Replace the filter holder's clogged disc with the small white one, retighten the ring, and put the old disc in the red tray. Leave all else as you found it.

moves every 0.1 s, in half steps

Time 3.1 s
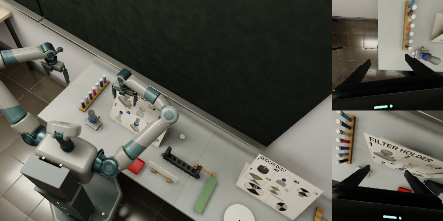C559 R479876481500600500593500464128e545821428 L371869511500600500593500464128e301791463

R500498498 L500498498
E490498
E465493
E432486
E401480
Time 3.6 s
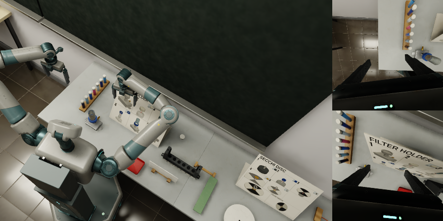C559 R479876481500600500593500464128e545821428 L371869511500600500593500464128e301792463

E382476
E382476
E400479
E433486
hold
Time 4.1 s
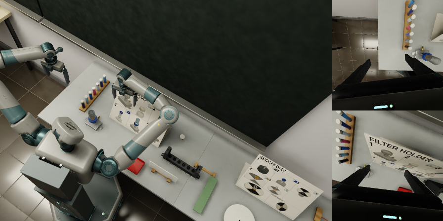C559 R479876481500600500593500464128e545821428 L371869511500600500593500464128e301792463

hold
hold
hold
hold
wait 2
B496496500
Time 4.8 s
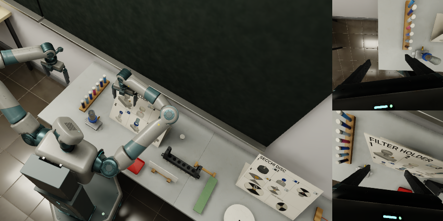C559 R479876481500600500593500464128e545821428 L371869511500600500593500464128e301792463

B488489500
B479479500
R505496488 L505492488 B470470500
B462463500
B457458500
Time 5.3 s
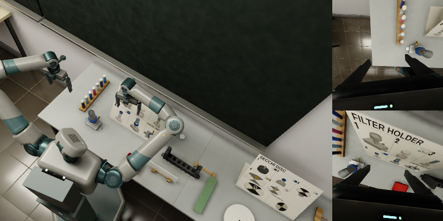C559 R488876462500600500593500464128e552821412 L379869492500600500593500464128e308791447

B454456500
B454455500
B456457500
B461461500
B467468500
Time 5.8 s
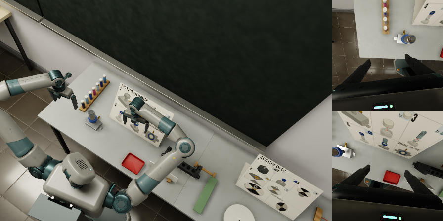C559 R500876432500600500593500464128e564821382 L392869463500600500593500464128e321792417

B474475500
B483484500
hold
hold
hold
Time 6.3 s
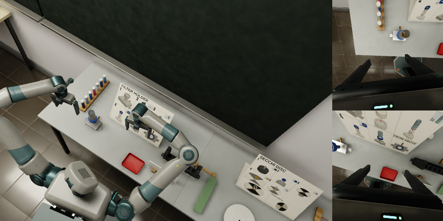C559 R503876426500600500593500464128e568821373 L395869456500600500593500464128e325791408

hold
hold
hold
hold
hold
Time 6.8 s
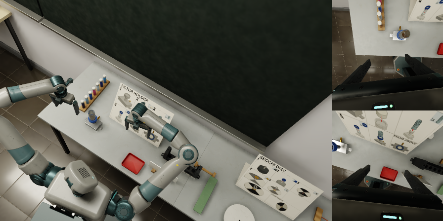C559 R503876425500600500593500464128e568821372 L394869456500600500593500464128e325792407

hold
hold
hold
R527502496500502500460 L516506500500542500500e495534540
R554508496500504500460 L530514507500584500500e501548561
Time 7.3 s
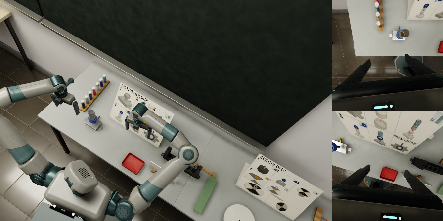C559 R504876425500600500593500463128e568821372 L395870456500600500589500455128e325792408

R590516495500508500460 L542522512500620500500e510554574
R616522496500510500500 L550522516500634500500e520546569
R634522493500510500500 L552522513500638500500
R641522491500512500500 L551522511501640498500
R642524490500512500472 L551524511501642498500
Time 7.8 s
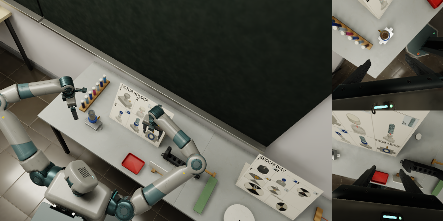C559 R528880425499600499590501457088e579828362 L405874459500600500520500402128e328801421

R643524493501512498500e549542436 L549524513501642498500
R643526493501512498500e542536438 L549524513500642500500
R644526494500510497500e535532443 L549524513500642500500
R643526498500510497500e529532454 L549524513500642500500
R641526507500512497500e523532467 L549524513500642500500
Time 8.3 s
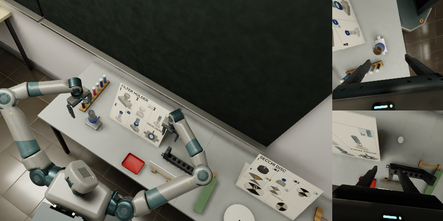C559 R556886425499600499587500451077e588835349 L415879462499600500430499429128e334808432

R635528526501512498500e513528488 L549524513500642500500
R627532545501512498500 L549524513500640497500e543530542
R609536572501512498500 L548524515500638497500e542530541
R589540593500512497500 L546524513500630497500e541530538
R562558603500510497500 L531516510501596498500
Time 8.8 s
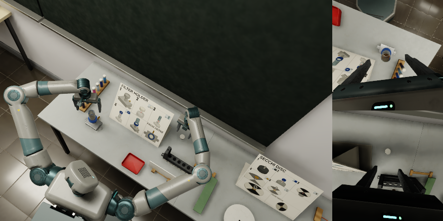C559 R579893436499600499583500444077e589840352 L424884465500600500401500514128e342814440

R545580598500508497500 L516510506
R528604576
R517616551 L500498497500506500500
R506614526
R501598511 L500498497
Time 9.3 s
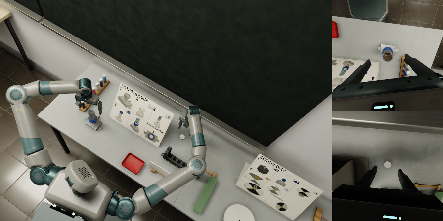C559 R584913449500600498581499441077e585849364 L426885466500600500404500529128e344816442

R497564503
R497534500503500500500
hold
hold
hold
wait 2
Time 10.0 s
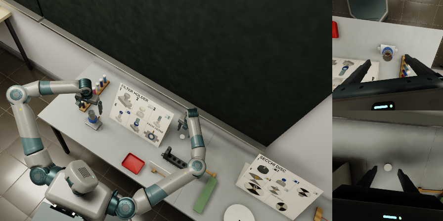C559 R584920449500600500581500441077e585853364 L426885466500600500404500529128e344816442

R498496499
R497494497 L498496496
hold
hold
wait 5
R498498499500500500475 L497520497500500500460
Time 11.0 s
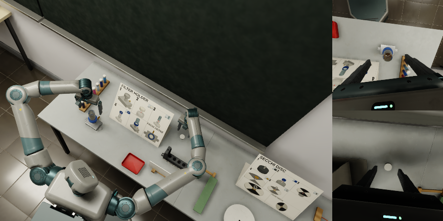C559 R584919449500600500581500441077e585853364 L426885465500600500404500529128e344815442

R498500499 L498546499500500500460
R498514496 L498580499500500500466
R498530493 L498604499
R498552490 L498620499e504556529
R498564490 L500624497e511548527
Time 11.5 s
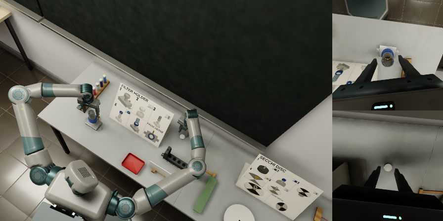C559 R584923448500600500581500441052e586855363 L426900466499600500404500529080e344821445

R499566492 L500614497e516532521
R500556494 L500596497
R500538494 L498562496
L497532497
hold
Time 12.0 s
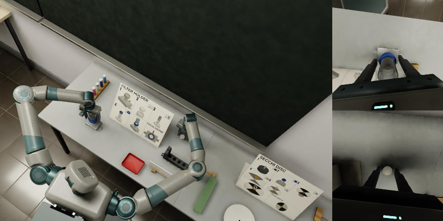C559 R584933448500600499581500441052e587860363 L426917465500600500404500529080e346826448

R497500497500500500481 L498502499501500498460
R498498499 L498500499500500500460
L498500499500500500460
L498500499500500500490
R498492499 L498500499500494500490
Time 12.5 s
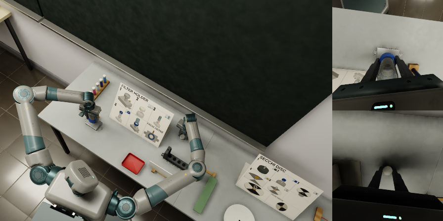C559 R584934447499600499581500441036e587860363 L426918465500600500404500529058e346826448

R498470499500496500496 L498498499500456500490
R498438499501490498500 L498498499500412500500
R498400499501484498500e493452505 L498498499500376500500
R498372499500480500500e488436508 L498498499500358500500
R497354495500478500500 L498498499500352500500
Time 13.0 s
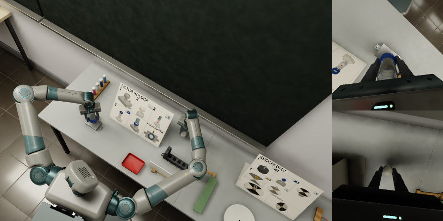C559 R584919448500600500586500448036e586854362 L426918465500600500406500465058e347822447

R493348489500476500500 L498498499500350500500e519472493
R484356466500476500500 L498498499500350500500
R472370440498476499500 L498498499500350500500
R457402408498476499500 L497498497500350500500
R440432389497476500500 L497498497500350500500
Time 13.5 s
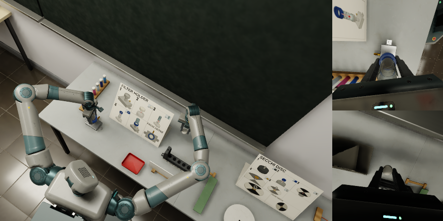C559 R580894438501600500593499463036e587842356 L426918466500600500481500402058e351815444

R414460391499476502500 L497498497500350500500
R390476404499476502500 L497498497499350502500e530464486
R368490433499476502500e504490480 L497498497499350502500e526474491
R355498461499476502500e490484515 L497498497499350502500e518486494
R345504481497476503500e479482543 L497498497499350502500e511494499
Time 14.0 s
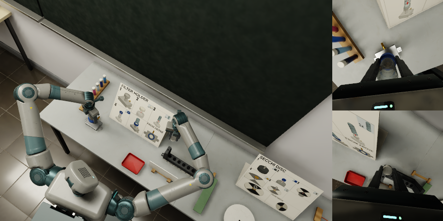C559 R558890423501600500598499479036e591839346 L426918466500600500574500433058e355808441

R342508494499476502500e471482562 L497498497500350500500e506500502
R341508499499476502500e465482572 L498498496500350500500e505502504
R340510500499476502500e458482580 L498496496500350500500e503504503
R340508500499474502500e452482585 L498496496500350500500e503502503
R341508499500474503500e445482590 L498496496500350500500e503502503
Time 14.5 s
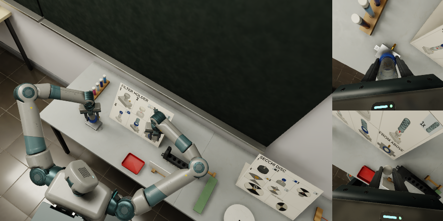C559 R527892423501600499600499496036e584835359 L426917466500600500596500528058e355808441

R343506500500476503500e438482592 L498494496500350500500e503502503
R347508498500476503500e432482592 L498494496500350500500e502502501
R362508499499478502500e433484585 L500494497500350500500e502502501
R385506500499482502500 L500492497500358500500e502502501
R422502499502488501500 L500492497500396500500e502502501
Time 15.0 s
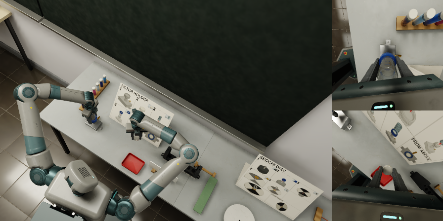C559 R500893424501600499599500510036e571831376 L426917466500600500529500596058e356807441

L500492497500438500500
hold
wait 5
R501500496
hold
hold
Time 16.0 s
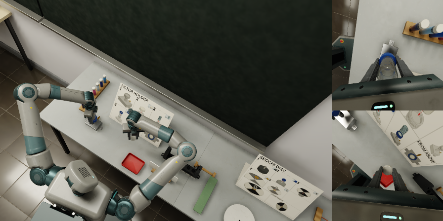C559 R496894424500600500599500512036e568830379 L426917466500600500511500599058e356807441

hold
L500492497500500500518
hold
L500496497
hold
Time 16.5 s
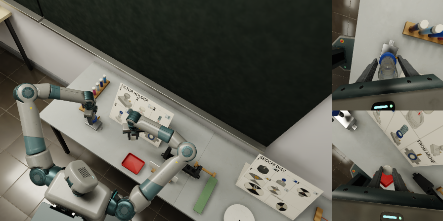C559 R496894423500600500599500512036e568830379 L426916465500600500511500599076e355807440

L500502497500508500500e495514509
L500500497500546500500e479542522
L500500497500588500500
L498500499500622500500e468558525
L498498499500638500500
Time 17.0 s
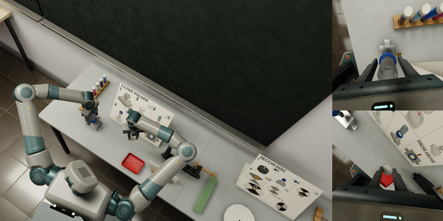C559 R496894423500600500599500512036e568830379 L426917466500600500554500584076e352813443

L498498499500644500500
L500498497500646500500e483542517
L500498497500644500500e488530514
L500500497500644500500
L498500499500644500500
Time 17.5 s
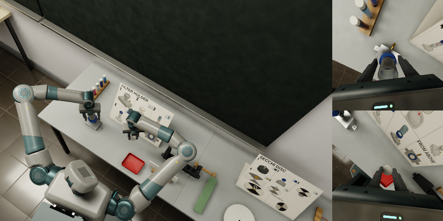C559 R496894423500600500599500512036e568830379 L425917465500600500600500502076e348820446

L500500497500644500500
L501498498500646500500e492534512
L501498498500646500500
L500498500500646500500
L498498499500646500500e492534512
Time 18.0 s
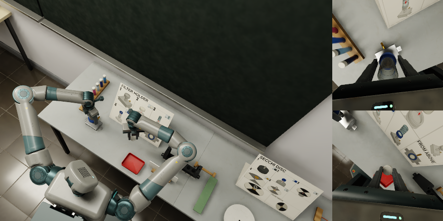C559 R496894423500600500599500512036e568830379 L426917466500600500557500418076e346825447

L500498497500648500500
L500500497500648500500
L500500497500646500500
L501498498500644500500
L500498497500642500500
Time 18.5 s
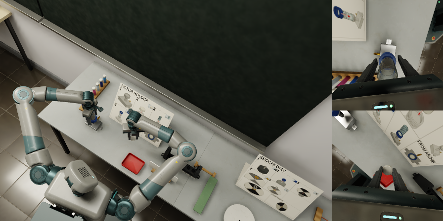C559 R496894423500600500599500512036e568830379 L425917465500600499462499408076e344830449

L501498498501640498500e503496500
L500498497501640498500
L500498497501642498500
L500498497500644500500
L498500499500644500500e506500502
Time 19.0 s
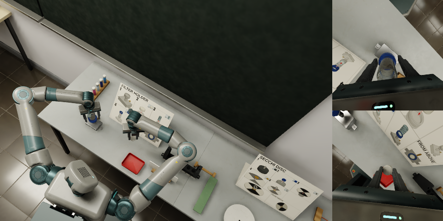C559 R496894423500600500599500512036e568830379 L425917465500600500402500479076e344830449

L500500500500644500500
L501498498500644500500
L501498498500644500500e504500501
L500498497501642498500
L500498497501618498500
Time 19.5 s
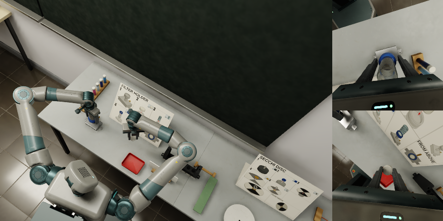C559 R496894423500600500599500512036e568830379 L426917466500600500428500569076e345830449

L500498497500578500500
hold
hold
R501498498 L501498498500504500460
L500498497500500500460
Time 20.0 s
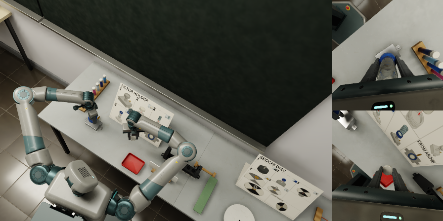C559 R496894424500600500599500512036e568830379 L426917465500600500447500585058e344831449

L500498497501500498460
L500498497500500500490
L500498497500476500490e510476495
L500498497500432500490
L500498497500392500500
L500498497500366500500
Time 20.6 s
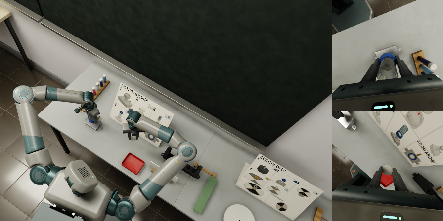C559 R496893423500600500599500512036e568830379 L426917465500600500420500560058e346826448

L498498499500358500500
L498498499500356500500
L498498499500356500500e514476493
L498498499500356500500
L498498499500354500500e516478493
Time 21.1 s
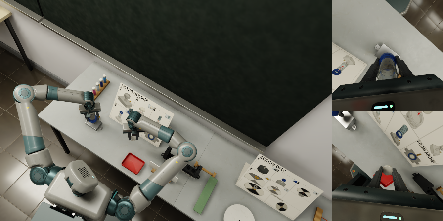C559 R497894423500600500599500512036e568830379 L426917465500600500405500468058e348820446

L498498499500352500500
L498498499500352500500
L498498499500352500500
L498498499500352500500
L497498497500352500500
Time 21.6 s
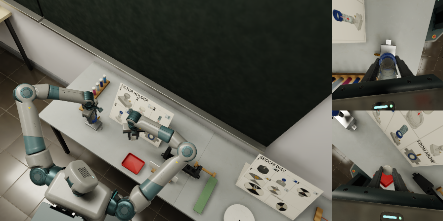C559 R497894423500600500599500512036e568830379 L426917466500600500477500403058e352812443

L497498497500352500500e529466488
L497498497499352502500e519478493
L497498497499352502500e514492499
L497498497499350502500e507500501
L497498497499352502500e503502503
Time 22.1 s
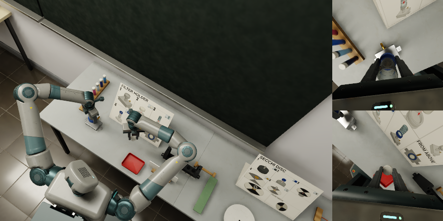C559 R497894424500600500599500512036e568830379 L426917466500600500570500429058e355807441

L498498496500352500500e502504504
L498496496500352500500e502504504
L498496496500352500500e502504504
L498496496498352499500e503504503
L498494496498352499500e503504503
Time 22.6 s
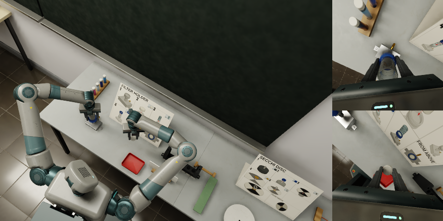C559 R497894424500600500599500512036e568830379 L426917466500600500598500521058e356807441

L498494496500352500500e500504503
L498494496500352500500e500504503
L498492496500352500500e500504503
L500492497500352500500e500502503
L500492497500372500500e500502503
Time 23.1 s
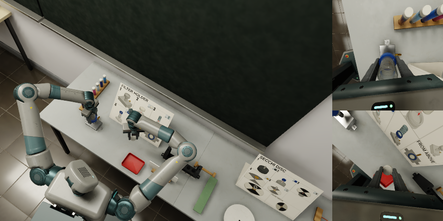C559 R497894424500600500599500512036e568830379 L426917466500600500535500594058e356807441

L500492497500414500500e500502503
hold
L500492497500482500500
hold
hold
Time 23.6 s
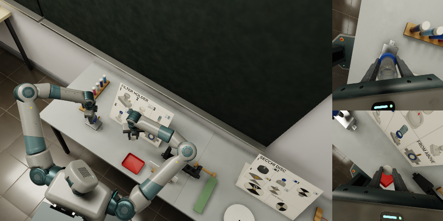C559 R497894424500600500599500512036e568830379 L426917466500600500507500600058e356807441

hold
hold
L500492497500502500518
hold
hold
hold
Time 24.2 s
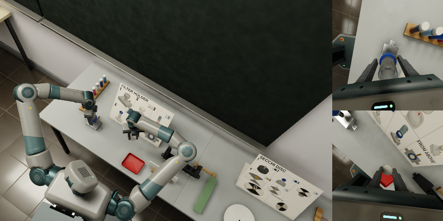C559 R496893423500600500599500512036e568830379 L425916465500600500507500600076e355807440

L501500498500522500500e486528514
L501500498500564500500e473548522
L498500499500604500500
L498498499500630500500
L498498499500642500500e475548521
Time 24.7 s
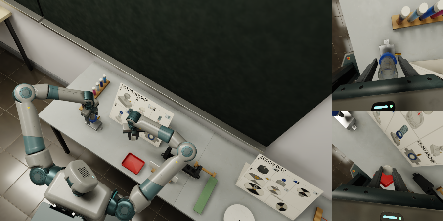C559 R496894424500600500599500512036e568830379 L425916466500600500557500582076e351813443

L500498497500646500500
L500500497500646500500
L500500497500646500500
L501498498500644500500
L501498498500644500500
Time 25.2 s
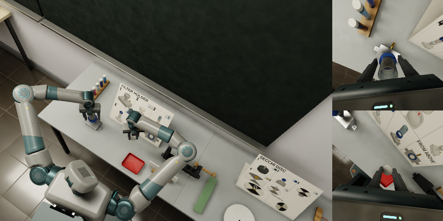C559 R496894424500600500599500512036e568830379 L426916465500600500600500497076e347820446

L501498498500646500500
L500498497500648500500e492532512
L498500499500648500500
L498500499500648500500e491538513
L498500499500648500500
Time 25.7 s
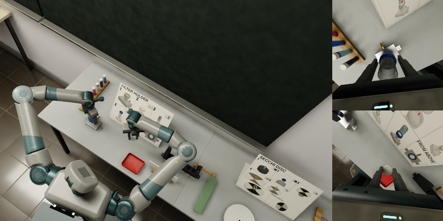C559 R496894424500600500599500512036e568830379 L425916465500600500551500414076e345826448

L500498497500648500500
L500498497500648500500e497530510
L501498498500646500500
L500500497500644500500
L501498498500642500500
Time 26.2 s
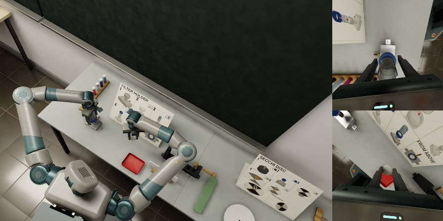C559 R496894424500600500599500512036e568830379 L425916465500600499456499410076e344831449

L500498497501642498500e506492500
L500498497501642498500
L500498497501644498500
L500498497500644500500
L500500500500644500500e507498501
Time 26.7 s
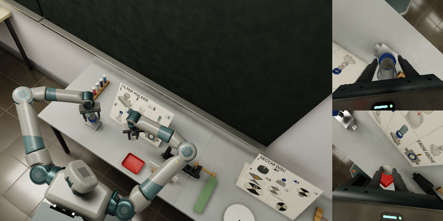C559 R496894424500600500599500512036e568830379 L425916465500600500401500486076e344831449

L500500500500644500500
L501498498500646500500
L500498497500648500500e498518506
L500498497500640500500
L498500499500604500500
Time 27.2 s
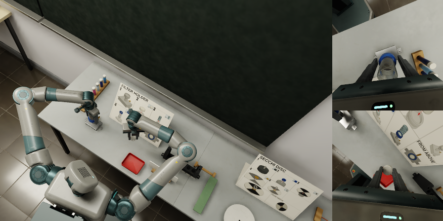C559 R496894424500600500599500512036e568830379 L425917465500600500433500574076e344832449

hold
L501498498
L501496498501508498460
L500496497501502498460
L500498497500500500460
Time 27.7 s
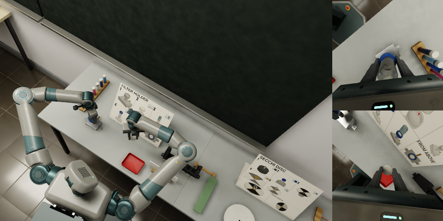C559 R497894424500600500599500512036e568830379 L426917465500600500447500585058e343833450

L500498497500500500490
L500498497500492500490
L500498497500456500490
L500498497500412500500
L500498497500378500500
L498498499500360500500
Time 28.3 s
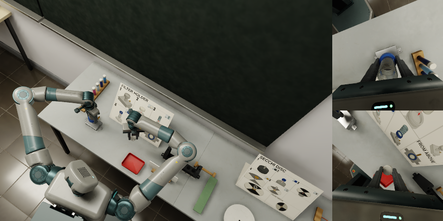C559 R496893424500600500599500512036e568830379 L426917465500600500421500561058e344830449

L498498499500354500500
L498496499500352500500e511474493
L498496499500352500500
L498496499500352500500
L498496499500352500500e515472492
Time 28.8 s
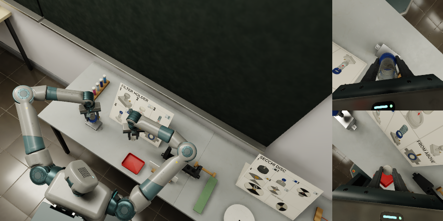C559 R497894424500600500599500512036e568830379 L426917465500600500406500466058e346824447

L498496499500352500500
L498496499500352500500
L498496499500352500500e519468490
L497498497500350500500
L497498497500350500500
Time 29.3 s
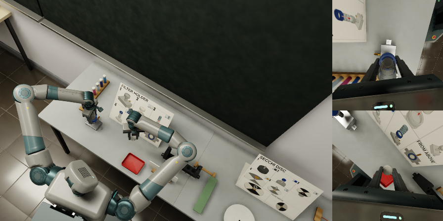C559 R497894424500600500599500512036e568830379 L426916466500600500478500402058e349817445

L497498497500352500500
L497498497500352500500e526464488
L497498497500352500500
L497498497500352500500
L497498497500352500500e525474489
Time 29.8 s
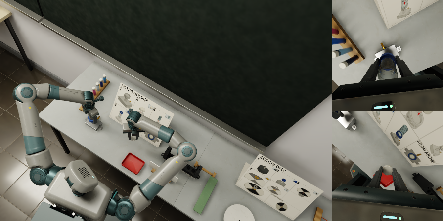C559 R497894424500600500599500512036e568830379 L426916466500600500571500430058e354809442

L498496496500352500500e514488496
L498496496500350500500e506498500
L498496496500352500500e504502501
L498494496500352500500e503502503
L498494496500352500500e502502501
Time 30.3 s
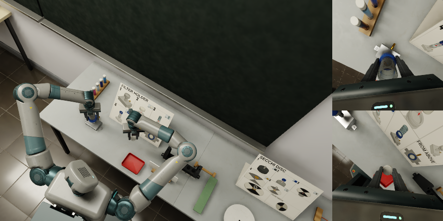C559 R496894424500600500599500512036e568830379 L426916466500600500597500523058e355807440

L498494496500352500500e502502501
L498492496500352500500e502502501
L500492497500352500500e503502503
L500492497500358500500e500502503
L500492497500396500500e500502503
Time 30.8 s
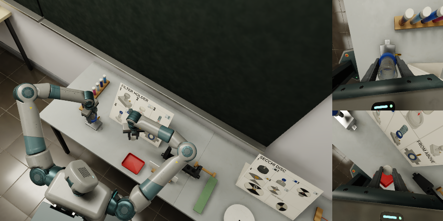C559 R496893424500600500599500512036e568830379 L425916466500600500533500594058e355807440

L500496497500440500500
hold
hold
hold
hold
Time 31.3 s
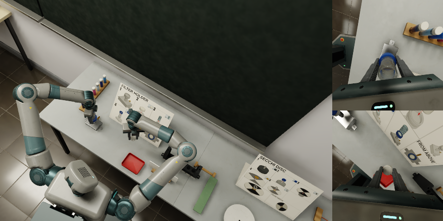C559 R496894424500600500599500512036e568830379 L425915465500600500507500600058e355807440

L500500497
L501502498500500500510e495516509
L501502498500500500508e494518510
L498498499
L498484499
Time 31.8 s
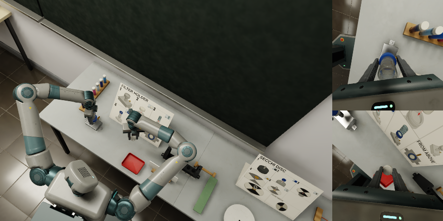C559 R496894424500600500599500512036e568830379 L425916466500600500508500600066e354808441

L501468498
L503450497
L503442497
L501454498
L501472498
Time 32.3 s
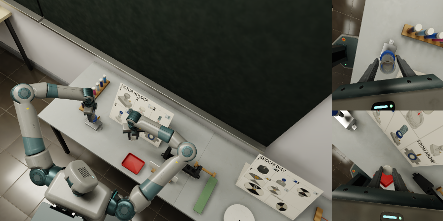C559 R496893423500600500599500512036e568830379 L426907466500600500507500600066e353805438

hold
L501494498500500500473
hold
hold
hold
L500494497
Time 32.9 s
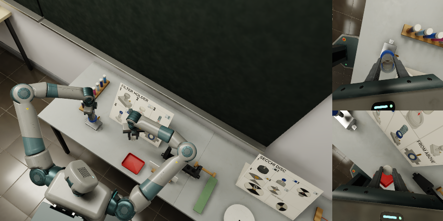C559 R496894424500600500599500512036e568830379 L426906466500600500507500600044e353805438

L500474497500508500495
L500448494500516500500
L502422476500526500500e478494489
L505412451500534500500e471498488
L509432416500538500500e473496488
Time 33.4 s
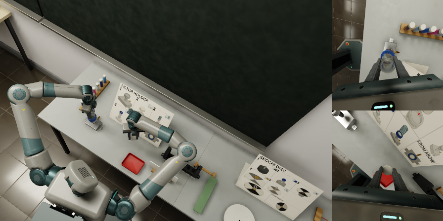C559 R496893424500600500599500512036e568830379 L427895462500600500521500598044e350803436

L512460387500542500500e486488486
L513496370500542500500e499486489
L515524368500542500500e514490496
L512562393497534500500e525506514
L509596424497526500500e535524533
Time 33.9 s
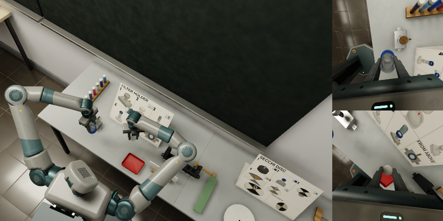C559 R496893423500600500599500512036e568830379 L429898439500600501547500588044e349801433

L505622457e542542546
L502634479e544552553
L501624490e541556551
L500606494e532558548
L498580496501500498500e522554539
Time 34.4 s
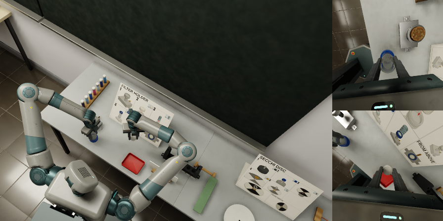C559 R497894424500600500599500512036e568830379 L430922435499600499551501586044e357810443

L498558496501500498515e513546532
L500536497
hold
hold
L498496499
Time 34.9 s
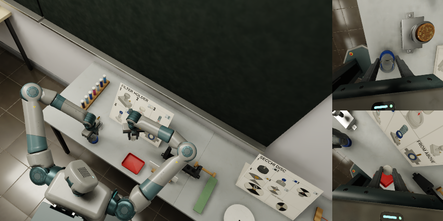C559 R496894424500600500599500512036e568830379 L430928435500600500551500586059e359815446

L500476497
L498448499
L500416497e473462470
L499390502e464456462
L499380517e460460461
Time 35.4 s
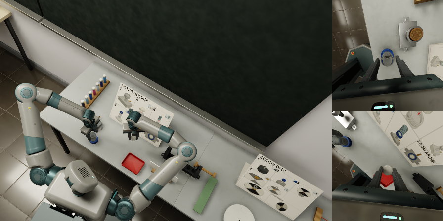C559 R497894423500600500599500512036e568830379 L430915436500600500550500586059e355810442

L496386539500500500493e459472468
L492418572e466496484
L487452602e475516502
L483480622e486530514
L482496626e493536520
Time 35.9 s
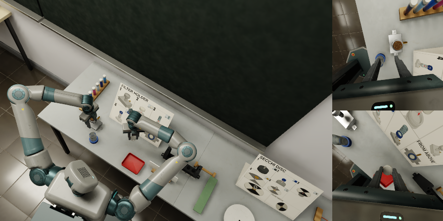C559 R497894424500600500599500512036e568830379 L428902452500600499551500586052e348808439

L485512608e502536523
L488524579
L492522546
hold
L499504507
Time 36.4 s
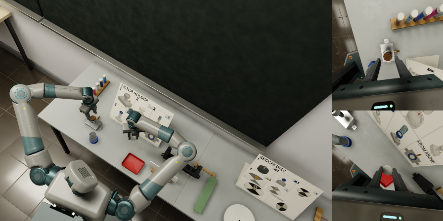C559 R496894424500600500599500512036e568830379 L426906465500600499551500586052e347814442

hold
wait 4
L503498497
hold
hold
hold
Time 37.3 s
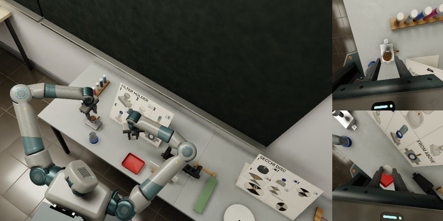C559 R496894424500600500599500512036e568830379 L426906466500600500550500586052e348814442

hold
L498514499500500500496
L498530499
L497542497
L500542497
L500530497
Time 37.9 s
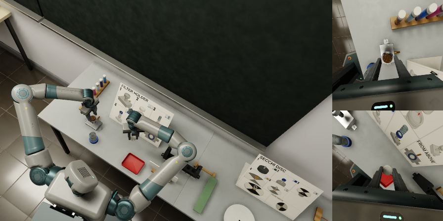C559 R496894424500600500599500512036e568830379 L426911466500600500551500586048e348816443

hold
hold
L500500497500500500485
hold
hold
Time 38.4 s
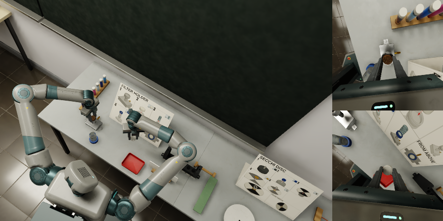C559 R496894424500600500599500512036e568830379 L426913465500600500551500586036e349816444

hold
L498494499500500500495
L498472499500502500500
R496498499 L498444499e495486490
R479498509 L501406498500504500500e493472481
R458498522 L498380499502506501500e491462474
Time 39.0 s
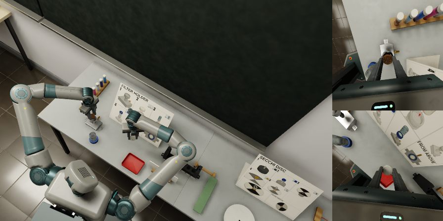C559 R495893424500600500599500512036e568830379 L426904466500600500552500586036e347814442

R429498540 L487364500500506500500e483458467
R407498554 L466366506500506500500e469462463
R390500564 L432390513500506500500e443482462
R382500568 L399422520500508500500e422504462
R381500569 L374456524500508500500e404526465
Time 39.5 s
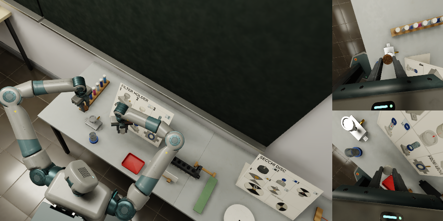C559 R476894436500600499599500512036e552828393 L415883468501600500556500583036e339808435

R381498569 L362478527499508502500e398540466
R382498568 L358490529e399548467
R382498568 L356496527500506503500e404554465
R384498569502500501500 L358498529502506501500
R384498569 L356500527502508501500
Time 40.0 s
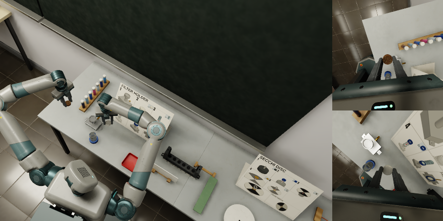C559 R453894450500600499599500512036e528828405 L387881474501600500559500580036e318818427

R384498569 L356498530
R384500569 L359498527500506503500
R386506566 L373498526500506503500e444550471
R396516561 L394498520e457542477
R421532546 L430498511e473532488
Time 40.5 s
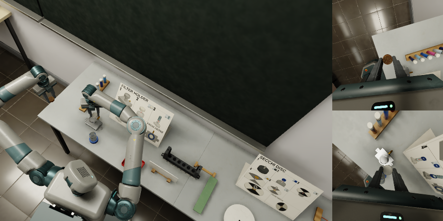C559 R430895463500600499599500512036e501832413 L361881479501600500563500578036e304828419

R450542528 L464498506
R478534513
hold
hold
hold
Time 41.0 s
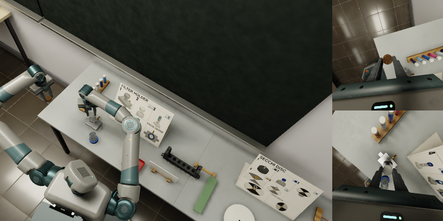C559 R426900466500600500599500512036e494836415 L359881480500600500563500578036e302830418

hold
R500498497
hold
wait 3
R503520497
R504542495
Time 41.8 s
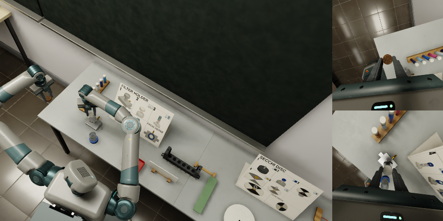C559 R425901466500600500599500512036e494836415 L358881480500600500563500578036e302830418

R504562495
R504564495
R503554497
R503540497
R501524496 L501496496
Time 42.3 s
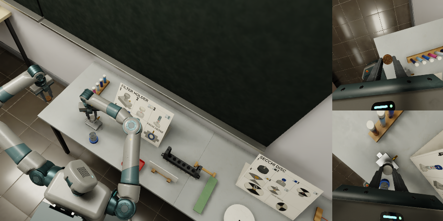C559 R426912466500600500599500512036e496843416 L358881480500600500563500578036e302830418

hold
hold
hold
R500500497500500500514
hold
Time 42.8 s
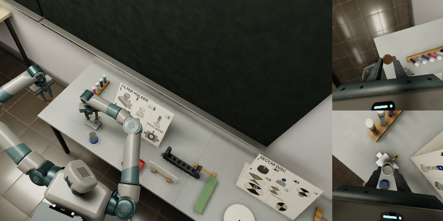C559 R426914465500600500599500512050e496843416 L358881480500600500563500578036e302830418

R501500498
hold
R501494498
R501476498
R501456493500500500517
R503442469e509460489
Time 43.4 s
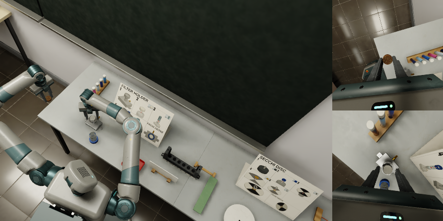C559 R426910465500600500599500512067e496842416 L358881480500600500563500578036e302830418

R508442438
R512458405
R515474387
R517488375
R515498377
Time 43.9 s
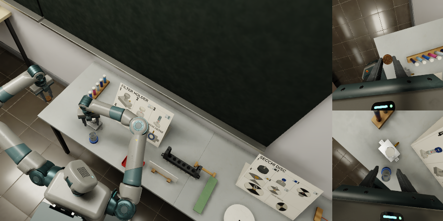C559 R428904447500600500599500512067e505833413 L358881480500600500563500578036e302830418

R513516398
R510530427
R504530459
hold
hold
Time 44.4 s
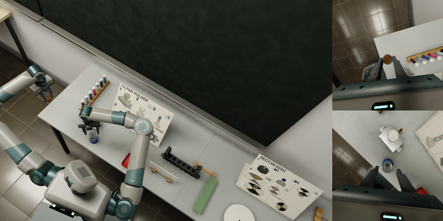C559 R429908436500600500599500512067e511833412 L358881480500600500563500578036e302830418

hold
R501498496
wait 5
R503518497
R504542495e499522507
R502572494e498536512
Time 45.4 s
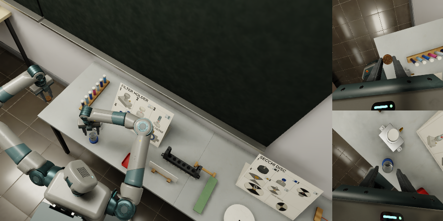C559 R430911435500600499599500512067e511835413 L358881480500600500563500578036e302830418

R501588496
R501590496
R501580496
R500552497
R503528497
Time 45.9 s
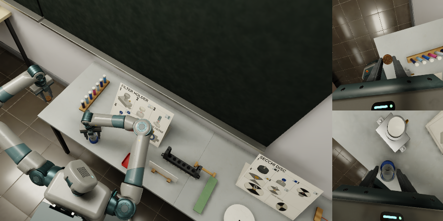C559 R430927435500600499599500512067e510843415 L358881480500600500563500578036e302830418

hold
R501502498502500501473
hold
hold
R500498497500500500500
R500494497
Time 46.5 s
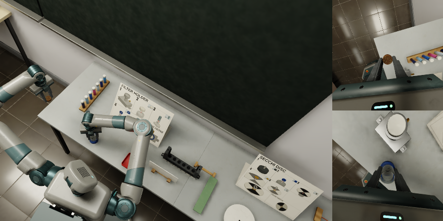C559 R430928435500600500599500512044e511844415 L358881480500600500563500578036e302830418

R500474497500500500495
R501448498
R501414498
R501388498
R502370501e497430479
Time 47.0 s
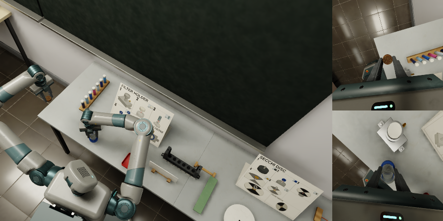C559 R430918435500600500599500512044e511838414 L358881480500600500563500578036e302830418

R502366507e490428478
R498376530
R492394559
R489428590
R487458615
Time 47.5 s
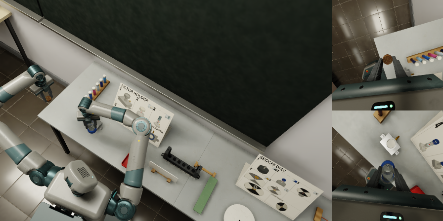C559 R429895443500600499599500512044e507828411 L358881480500600500563500578036e302830418

R486486625
R489504622
R492524593
R498540558
R499536528
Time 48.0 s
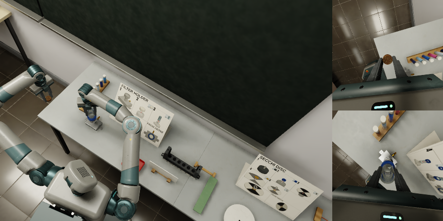C559 R426896464500600499599500512044e495834414 L358881480500600500563500578036e302830418

hold
hold
R501502498
hold
hold
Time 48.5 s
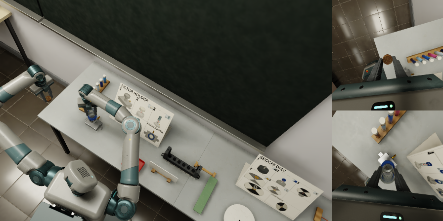C559 R426899466500600500599500512044e494835414 L358881480500600500563500578036e302830418

hold
R501510496
R501522496
R500530497
R500532497
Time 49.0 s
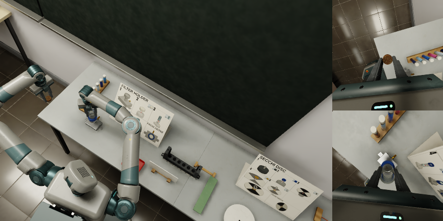C559 R426903466500600500599500512044e494837415 L358881480500600500563500578036e302830418

R500530497
R501528496
R503518497500500500504
R501510498
hold
hold
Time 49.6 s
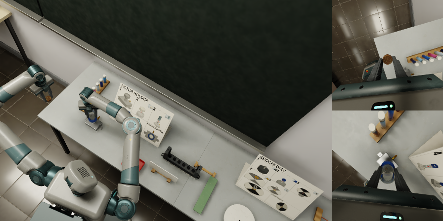C559 R426907466500600499599500512044e495840416 L358881480500600500563500578036e302830418

hold
hold
R501500498500500500532
hold
R500500497
hold
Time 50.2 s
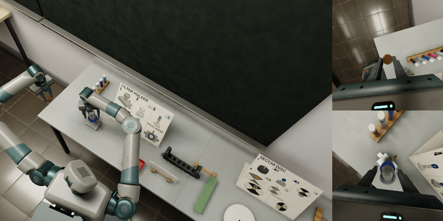C559 R426907466500600499599500512076e495840416 L358881480500600500563500578036e302830418

R501504496
R503518497
R503536497
R501552498e498526506
R500550497
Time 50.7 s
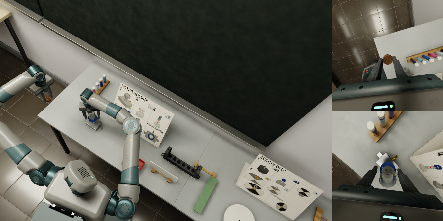C559 R426912466500600499599500512076e495842416 L358881480500600500563500578036e302830418

R500534497
hold
hold
R503498497500500500460
R503498497500500500460
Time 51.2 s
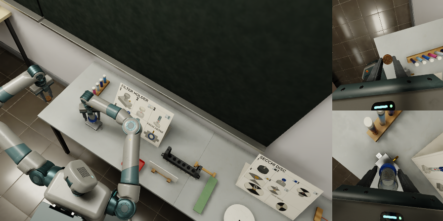C559 R426917466500600499599500512075e495844417 L358881480500600500563500578036e302830418

R503498497500500500460
R500498497502500501490
R500498497502522501490
R500498497500564500490
R500498497500604500500
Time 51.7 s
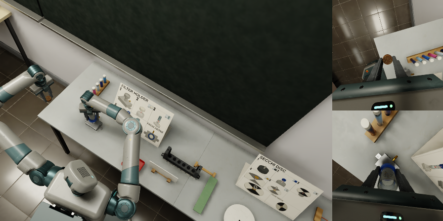C559 R426917466500600499600500502058e495844416 L358881480500600500563500578036e302830418

R500500497500628500500
R500500497500638500500
R500500497500642500500
R500500497500644500500e488478495
R500500497500644500500
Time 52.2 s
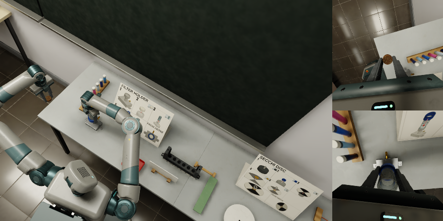C559 R426917466500600500562500422058e495840416 L358881480500600500563500578036e302830418

R500500497500642500500
R500500497500642500500
R500500497498642499500
R500500497498644499500e478476492
R500502497498644499500
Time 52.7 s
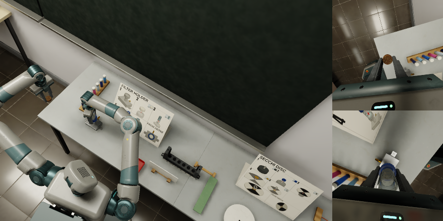C559 R426917466500600500471500404058e493835414 L358881480500600500563500578036e302830418

R500502497498644499500
R500502497498644499500
R500502497498644499500
R500502497500642500500
R500502497500642500500e471472488
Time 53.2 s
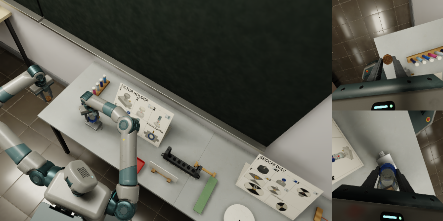C559 R426917466500600500404500471058e489829412 L358881480500600500563500578036e302830418

R500502497500642500500
R500502497500644500500
R500502497500642500500
R500502497500640500500
R500502497500638500500e477490493
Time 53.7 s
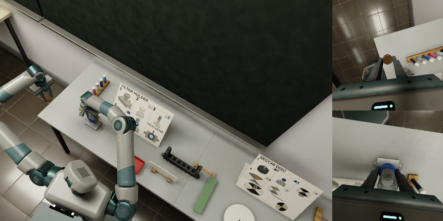C559 R426917466500600500422500562058e484822409 L358881480500600500563500578036e302830418

R500502497500638500500e487500500
R500502497500638500500e495506503
R500502497500636500500e499510504
R501502496500624500500
R501502496500586500500
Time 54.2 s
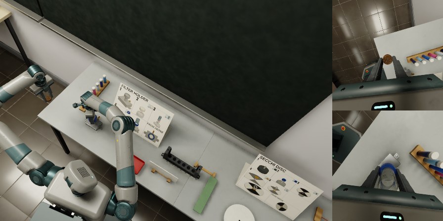C559 R426917466500600500502500600058e483821408 L358881480500600500563500578036e302830418

R501502496500548500500
hold
hold
hold
hold
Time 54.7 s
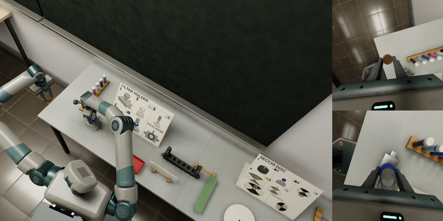C559 R426917466500600500524500597058e482820408 L358881480500600500563500578036e302830418

R501500496500498500518
hold
R501500498
hold
R501498498500486500500e508520509
R501498496500448500500e524536518
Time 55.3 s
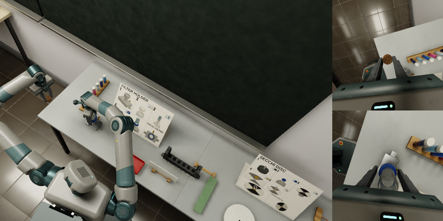C559 R426917466500600500522500598076e482821408 L358881480500600500563500578036e302830418

R503498497500406500500
R501496498500376500500
R501498498500362500500
R501498498500358500500
R501498498502358501500
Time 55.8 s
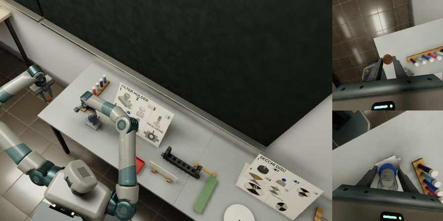C559 R426917466500600499448501585076e488828412 L358881480500600500563500578036e302830418

R501498498502356501500
R503498497500356500500
R501498496500356500500
R501498496500356500500
R500498497500356500500
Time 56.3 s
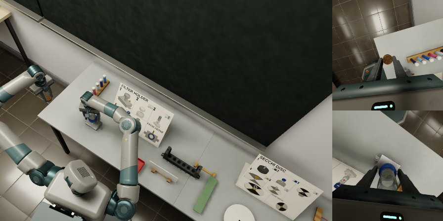C559 R426917466500600500400500504076e492835414 L358881480500600500563500578036e302830418

R501498498500356500500
R501496498499356502500
R501498498499356502500
R501498498500356500500
R500498497502356501500
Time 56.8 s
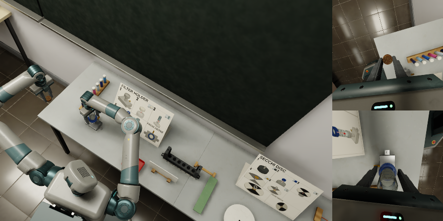C559 R426917466500600499441500419076e494841416 L358881480500600500563500578036e302830418

R501498496502356501500e503520505
R503496497502356501500
R503498497500356500500
R501498498500356500500
R500498497500356500500
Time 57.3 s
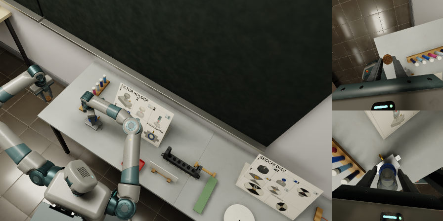C559 R426917466500600500534500406076e496844417 L358881480500600500563500578036e302830418

R500498497500354500500
R501498496500354500500
R503498497500354500500
R500496497500356500500
R501498498500356500500
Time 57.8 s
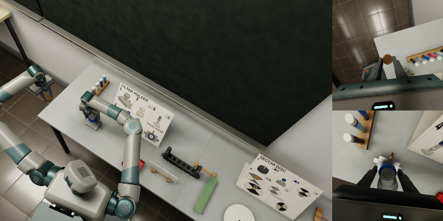C559 R426917466500600500597500477076e496848417 L358881480500600500563500578036e302830418

R500498497500356500500
R500498497500368500500
R501498496500408500500
hold
hold
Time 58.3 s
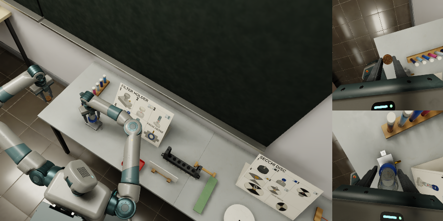C559 R426917466500600499586500551076e496851418 L358881480500600500563500578036e302830418

R501498498502494501460
R501498498502498501460
R501498498500500500460
R500498497500500500490
R500498497500514500490
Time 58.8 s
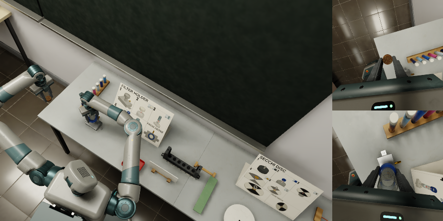C559 R426917466500600499585500553058e496851418 L358881480500600500563500578036e302830418

R500498497500554500490
R500498497500598500500
R500500497500628500500e494486498
R500500497500642500500
R500500497500648500500
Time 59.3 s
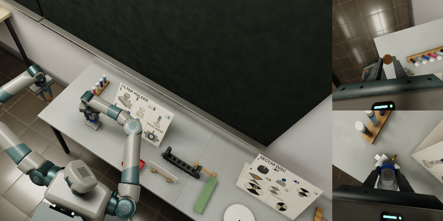C559 R426917466500600500599500487058e496849417 L358881480500600500563500578036e302830418

R500500497500650500500
R500500497500650500500
R500500497500650500500
R500500497498650499500
R500500497498650499500
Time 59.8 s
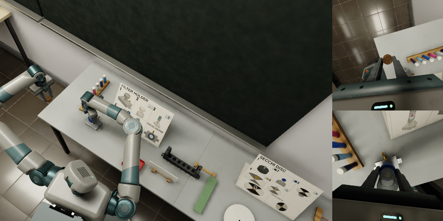C559 R426917466500600500540500408058e496845417 L358881480500600500563500578036e302830418

R500500497498650499500
R500500497498650499500e485480496
R500500497498650499500
R500500497498650499500
R500500497500650500500
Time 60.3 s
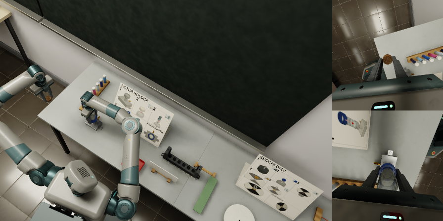C559 R426917466500600500443500418058e495841416 L358881480500600500563500578036e302830418

R500500497500650500500
R500502497499650502500
R500502497499650502500
R500502497500650500500e481474492
R500500497500650500500
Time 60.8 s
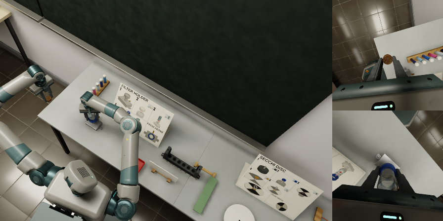C559 R426918466500600500400500505058e493836415 L358881480500600500563500578036e302830418

R500502497500650500500
R500502497500650500500
R500502497500650500500
R500502497500650500500
R500502497500650500500
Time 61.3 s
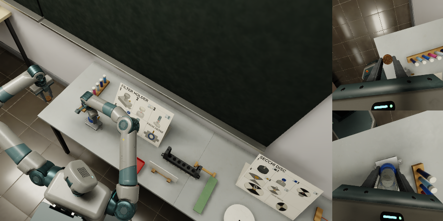C559 R426918466500600500452500588058e489830412 L358881480500600500563500578036e302830418

R500502497500650500500
R500502497500650500500
R500502497500636500500
R500502497500596500500
hold
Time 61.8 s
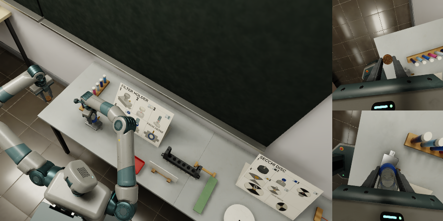C559 R426918466500600499537501593058e485824410 L358881480500600500563500578036e302830418

R500500497500522500500
hold
hold
hold
R500500497500498500518
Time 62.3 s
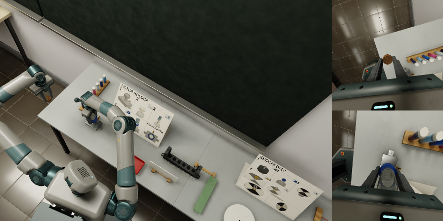C559 R426918466500600499543501590058e484823409 L358881480500600500563500578036e302830418

hold
hold
R503498497
R503498497500486500500
R503498497500446500500
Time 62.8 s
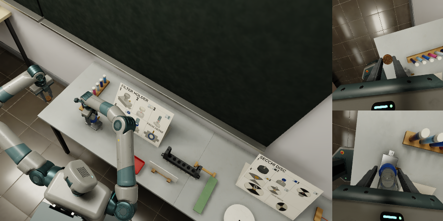C559 R426918466500600499539501592076e484823409 L358881480500600500563500578036e302830418

R503498497502402501500
R501498498502370501500
R501498498502356501500
R503498497500352500500
R501498498500350500500
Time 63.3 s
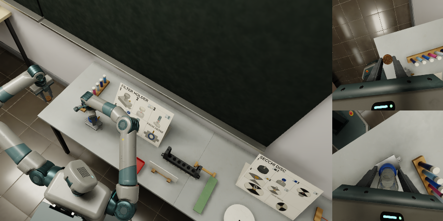C559 R426918466500600499454501589076e489829412 L358881480500600500563500578036e302830418

R501498498500350500500
R501498498502350501500e512530510
R501496498502350501500
R503496497502350501500
R501498496500350500500
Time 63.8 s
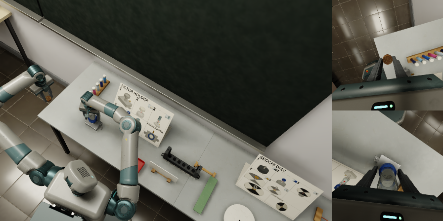C559 R426918466500600500400500507076e492834414 L358881480500600500563500578036e302830418

R501498496500350500500
R500498497500350500500
R501498498500348500500
R501498498502348501500
R503498497500350500500
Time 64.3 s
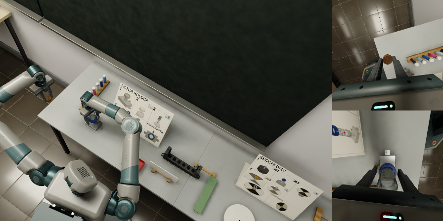C559 R426918466500600500442500418076e494840416 L358881480500600500563500578036e302830418

R503498497499350502500
R500498497500350500500
R500498497500350500500
R500498497502348501500
R501498498500348500500
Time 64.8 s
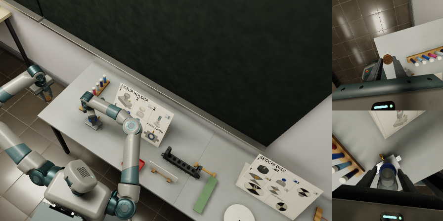C559 R426918466500600500540500408076e496845417 L358881480500600500563500578036e302830418

R501498498500348500500
R501498498500350500500
R500496497500350500500
R501498496500350500500
R503496497500350500500
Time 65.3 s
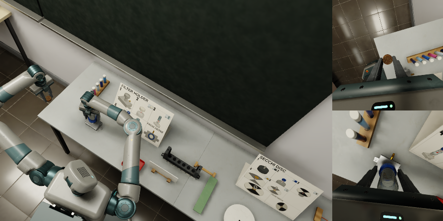C559 R426918466500600500599500486076e496849418 L358881480500600500563500578036e302830418

R501498496500350500500
R501498498500362500500
R500498497500404500500
R500498497500446500500
hold
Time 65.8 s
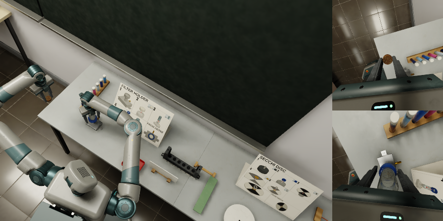C559 R426918466500600499583500555076e496852418 L358881480500600500563500578036e302830418

R503498497500494500460
R503498497500500500460
R501498498500500500460
R500498497500500500490
R500498497502514501490
R500498497500554500490e497494497
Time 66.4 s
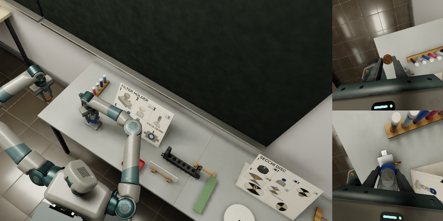C559 R426918466500600499583500555058e496852418 L358881480500600500563500578036e302830418

R500498497500598500500
R500500497500628500500
R500500497500642500500
R500500497500648500500
R500500497500650500500
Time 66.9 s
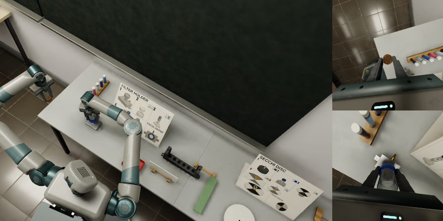C559 R426918466500600499598500480058e496849418 L358881480500600500563500578036e302830418

R500500497500650500500
R500500497500650500500e491482498
R500500497500650500500
R500500497500650500500
R500500497498650499500
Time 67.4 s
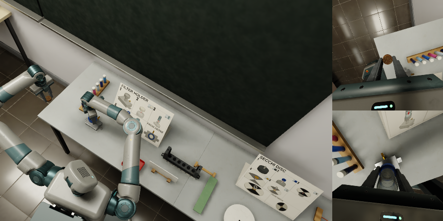C559 R426918466500600500534500406058e496845417 L358881480500600500563500578036e302830418

R500500497498650499500
R500500497498650499500
R500500497498650499500
R500500497500650500500
R500500497500650500500e487478494
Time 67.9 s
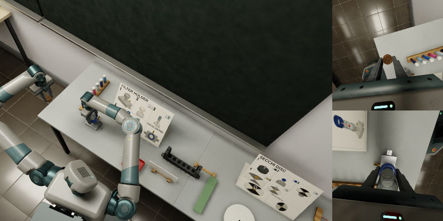C559 R426918466500600500438500422058e495841416 L358881480500600500563500578036e302830418

R500502497500650500500
R500502497500650500500
R500500497500650500500
R500500497500650500500
R500502497500650500500e479470490
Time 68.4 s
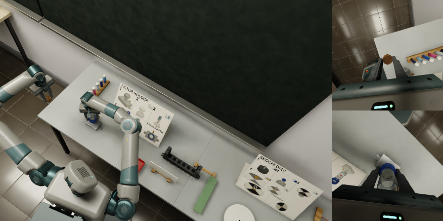C559 R426918466500600500401500512058e493836415 L358881480500600500563500578036e302830418

R500502497500650500500
R500502497500650500500
R500502497500650500500
R500502497500650500500
R500502497500650500500
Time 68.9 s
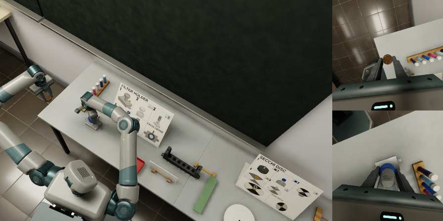C559 R426918466500600500458500591058e489829412 L358881480500600500563500578036e302830418

R501502496500650500500
R501502496500638500500
R503500497498602499490
R504500495500560500490
R504498495500528500490
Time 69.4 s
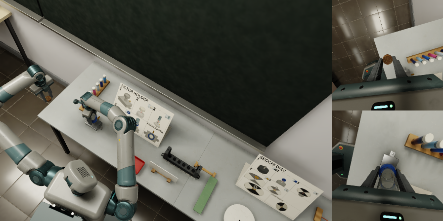C559 R425919466500600500534500594059e485824410 L358881480500600500563500578036e302830418

hold
hold
hold
hold
hold
R503498497498504499525
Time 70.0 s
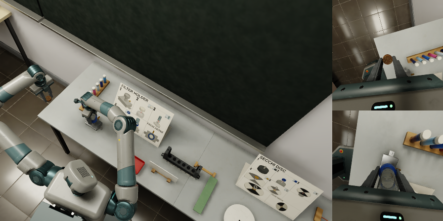C559 R426919466500600500538500592059e485824410 L358881480500600500563500578036e302830418

hold
R503498497500502500500
hold
R503490497
R501464498500496500500
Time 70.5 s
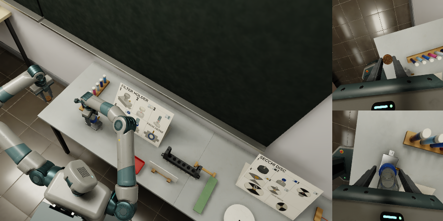C559 R426918466500600500539500592084e485824410 L358881480500600500563500578036e302830418

R500432497500492500500
R501396498500488500500
R503372497500486500500
R503356497500486500500
R511356491500484500500 L508498494
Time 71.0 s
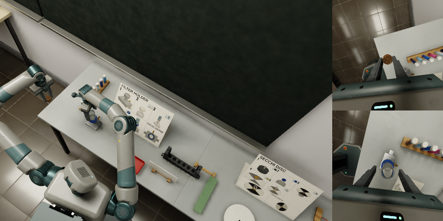C559 R426897466500600500532500595084e485816406 L358881480500600500563500578036e302830418

R534374476500484500500 L528500482
R563400456500482500500 L554504467
R594438436500482500500 L582508449
R614466424500484500500 L607510436
R624486416499484502500 L619512428e540466524
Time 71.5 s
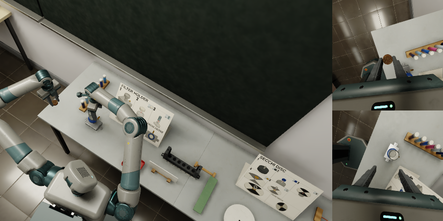C559 R441882457500600500520500598084e499803398 L371883473499600500563500578036e305826419

R626492413499484502500 L624514425e549462529
R625496412497484500500 L626516423e555460531
R626496413498482499500 L626516423e564454533
R628496411498484499500 L627514421e574450534
R628496411498484499540 L627514421e584448534
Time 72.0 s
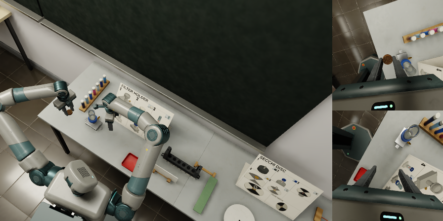C559 R465881440500600500509500600084e526797386 L396886458499600500563500578036e316817425

R628496412498484499540 L628514423e594446535
R628496411498482499534 L628514423e601448536
R626496413500482500500 L627516421e609450535
R628498414500484500500 L623514426e612454532
R626496413498484499500 L609512433
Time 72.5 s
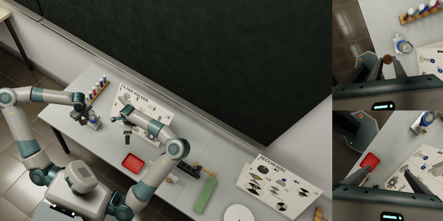C559 R491880424499600501498499600128e550797369 L421890444499600500563500578036e336806432

R624498416498484499500 L589510444
R609498424498486499500 L558506463500502497500
R587498438498488499500
R554498462
R525498479
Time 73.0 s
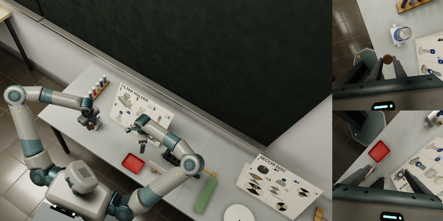C559 R509880412500600500489500599128e568802352 L430891438500600500563500577036e348802434

hold
hold
R500498497
hold
B499498498
B497491490
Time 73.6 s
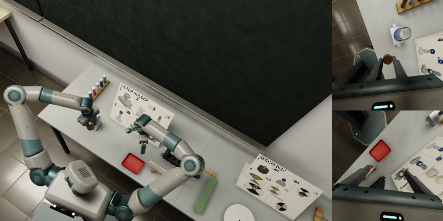C559 R510880411500600499489501599128e569802351 L430891439500600500563500577036e348802434

B492478478
B486465464
B481454452
B477446444
B476443440
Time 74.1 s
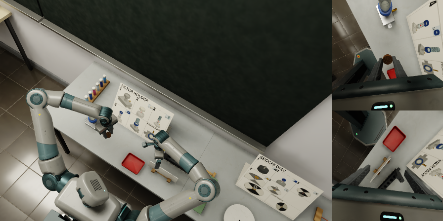C559 R537880384500600499503501600128e587802316 L462891423500600500574500568036e380801429

B476444441
B479449445
B482457454
B487468465
B492481479
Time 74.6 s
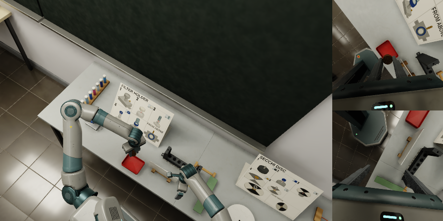C559 R567880343499600500521500598128e603802269 L500890395500600500585500553036e420802417

hold
hold
hold
hold
hold
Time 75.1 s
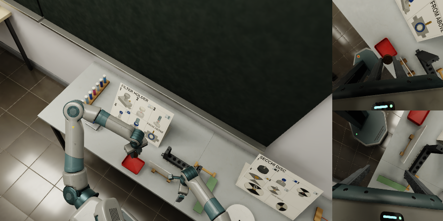C559 R567880342500600499523501597128e603802266 L501891394500600499585500552036e422802417

hold
hold
hold
L496524500
L496552499
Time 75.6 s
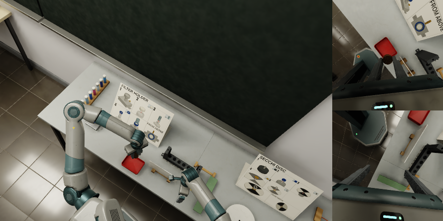C559 R568880341500600499523501597128e604802265 L502891394500600500585500552036e423802416

L493588497e524534526
L492614499e532546534
L489632500e537556538
L489640500e543562538
L490634498e547562535
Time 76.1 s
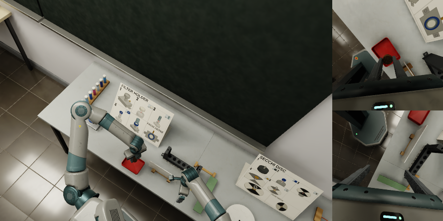C559 R568880341500600499523501597128e604802265 L500913394500600500585500552036e429810422

L494622498e548560531
L497596497e539552526
L497570497501500498512
L497540497
hold
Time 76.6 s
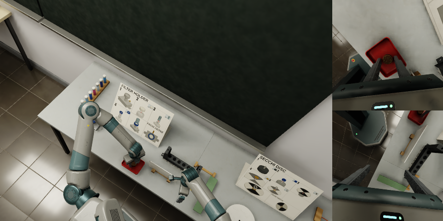C559 R568880341500600499523501597128e604802265 L500932394500600500585500552048e436819427

L498504499500500500500
L500496500
L500472500
L500444500
L499406497e463456479
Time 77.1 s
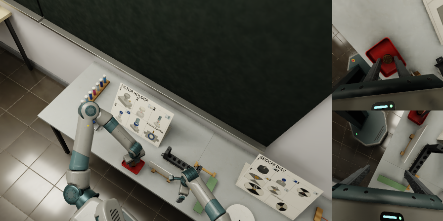C559 R568880341500600499523501597128e604802265 L500930394500600500585500552048e435818426

L499380497e453446471
L499362497e448442467
L499356497500500500532e449442465
L499366497e456450468
L497388497e466460472
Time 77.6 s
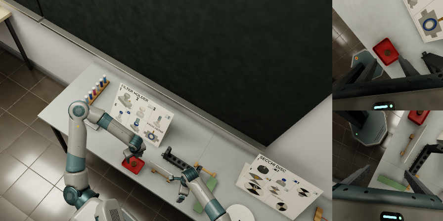C559 R568880341500600499523501597128e604802265 L500905394501600500585499552080e424806420

L496424499
hold
hold
hold
hold
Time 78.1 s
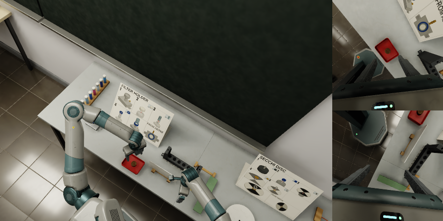C559 R568880341500600499523501597128e604802265 L499895394500600500585500552080e421803417

hold
hold
hold
hold
hold
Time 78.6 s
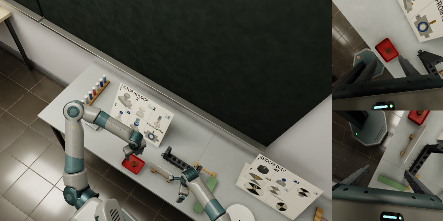C559 R568880341500600499523501597128e604802265 L499895394500600500585500552080e421803417

hold
hold
hold
hold
hold
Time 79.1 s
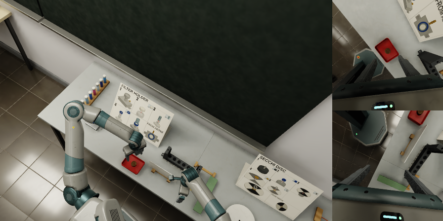C559 R568880341500600499523501597128e604802265 L499895394500600500585500552080e421803417

done
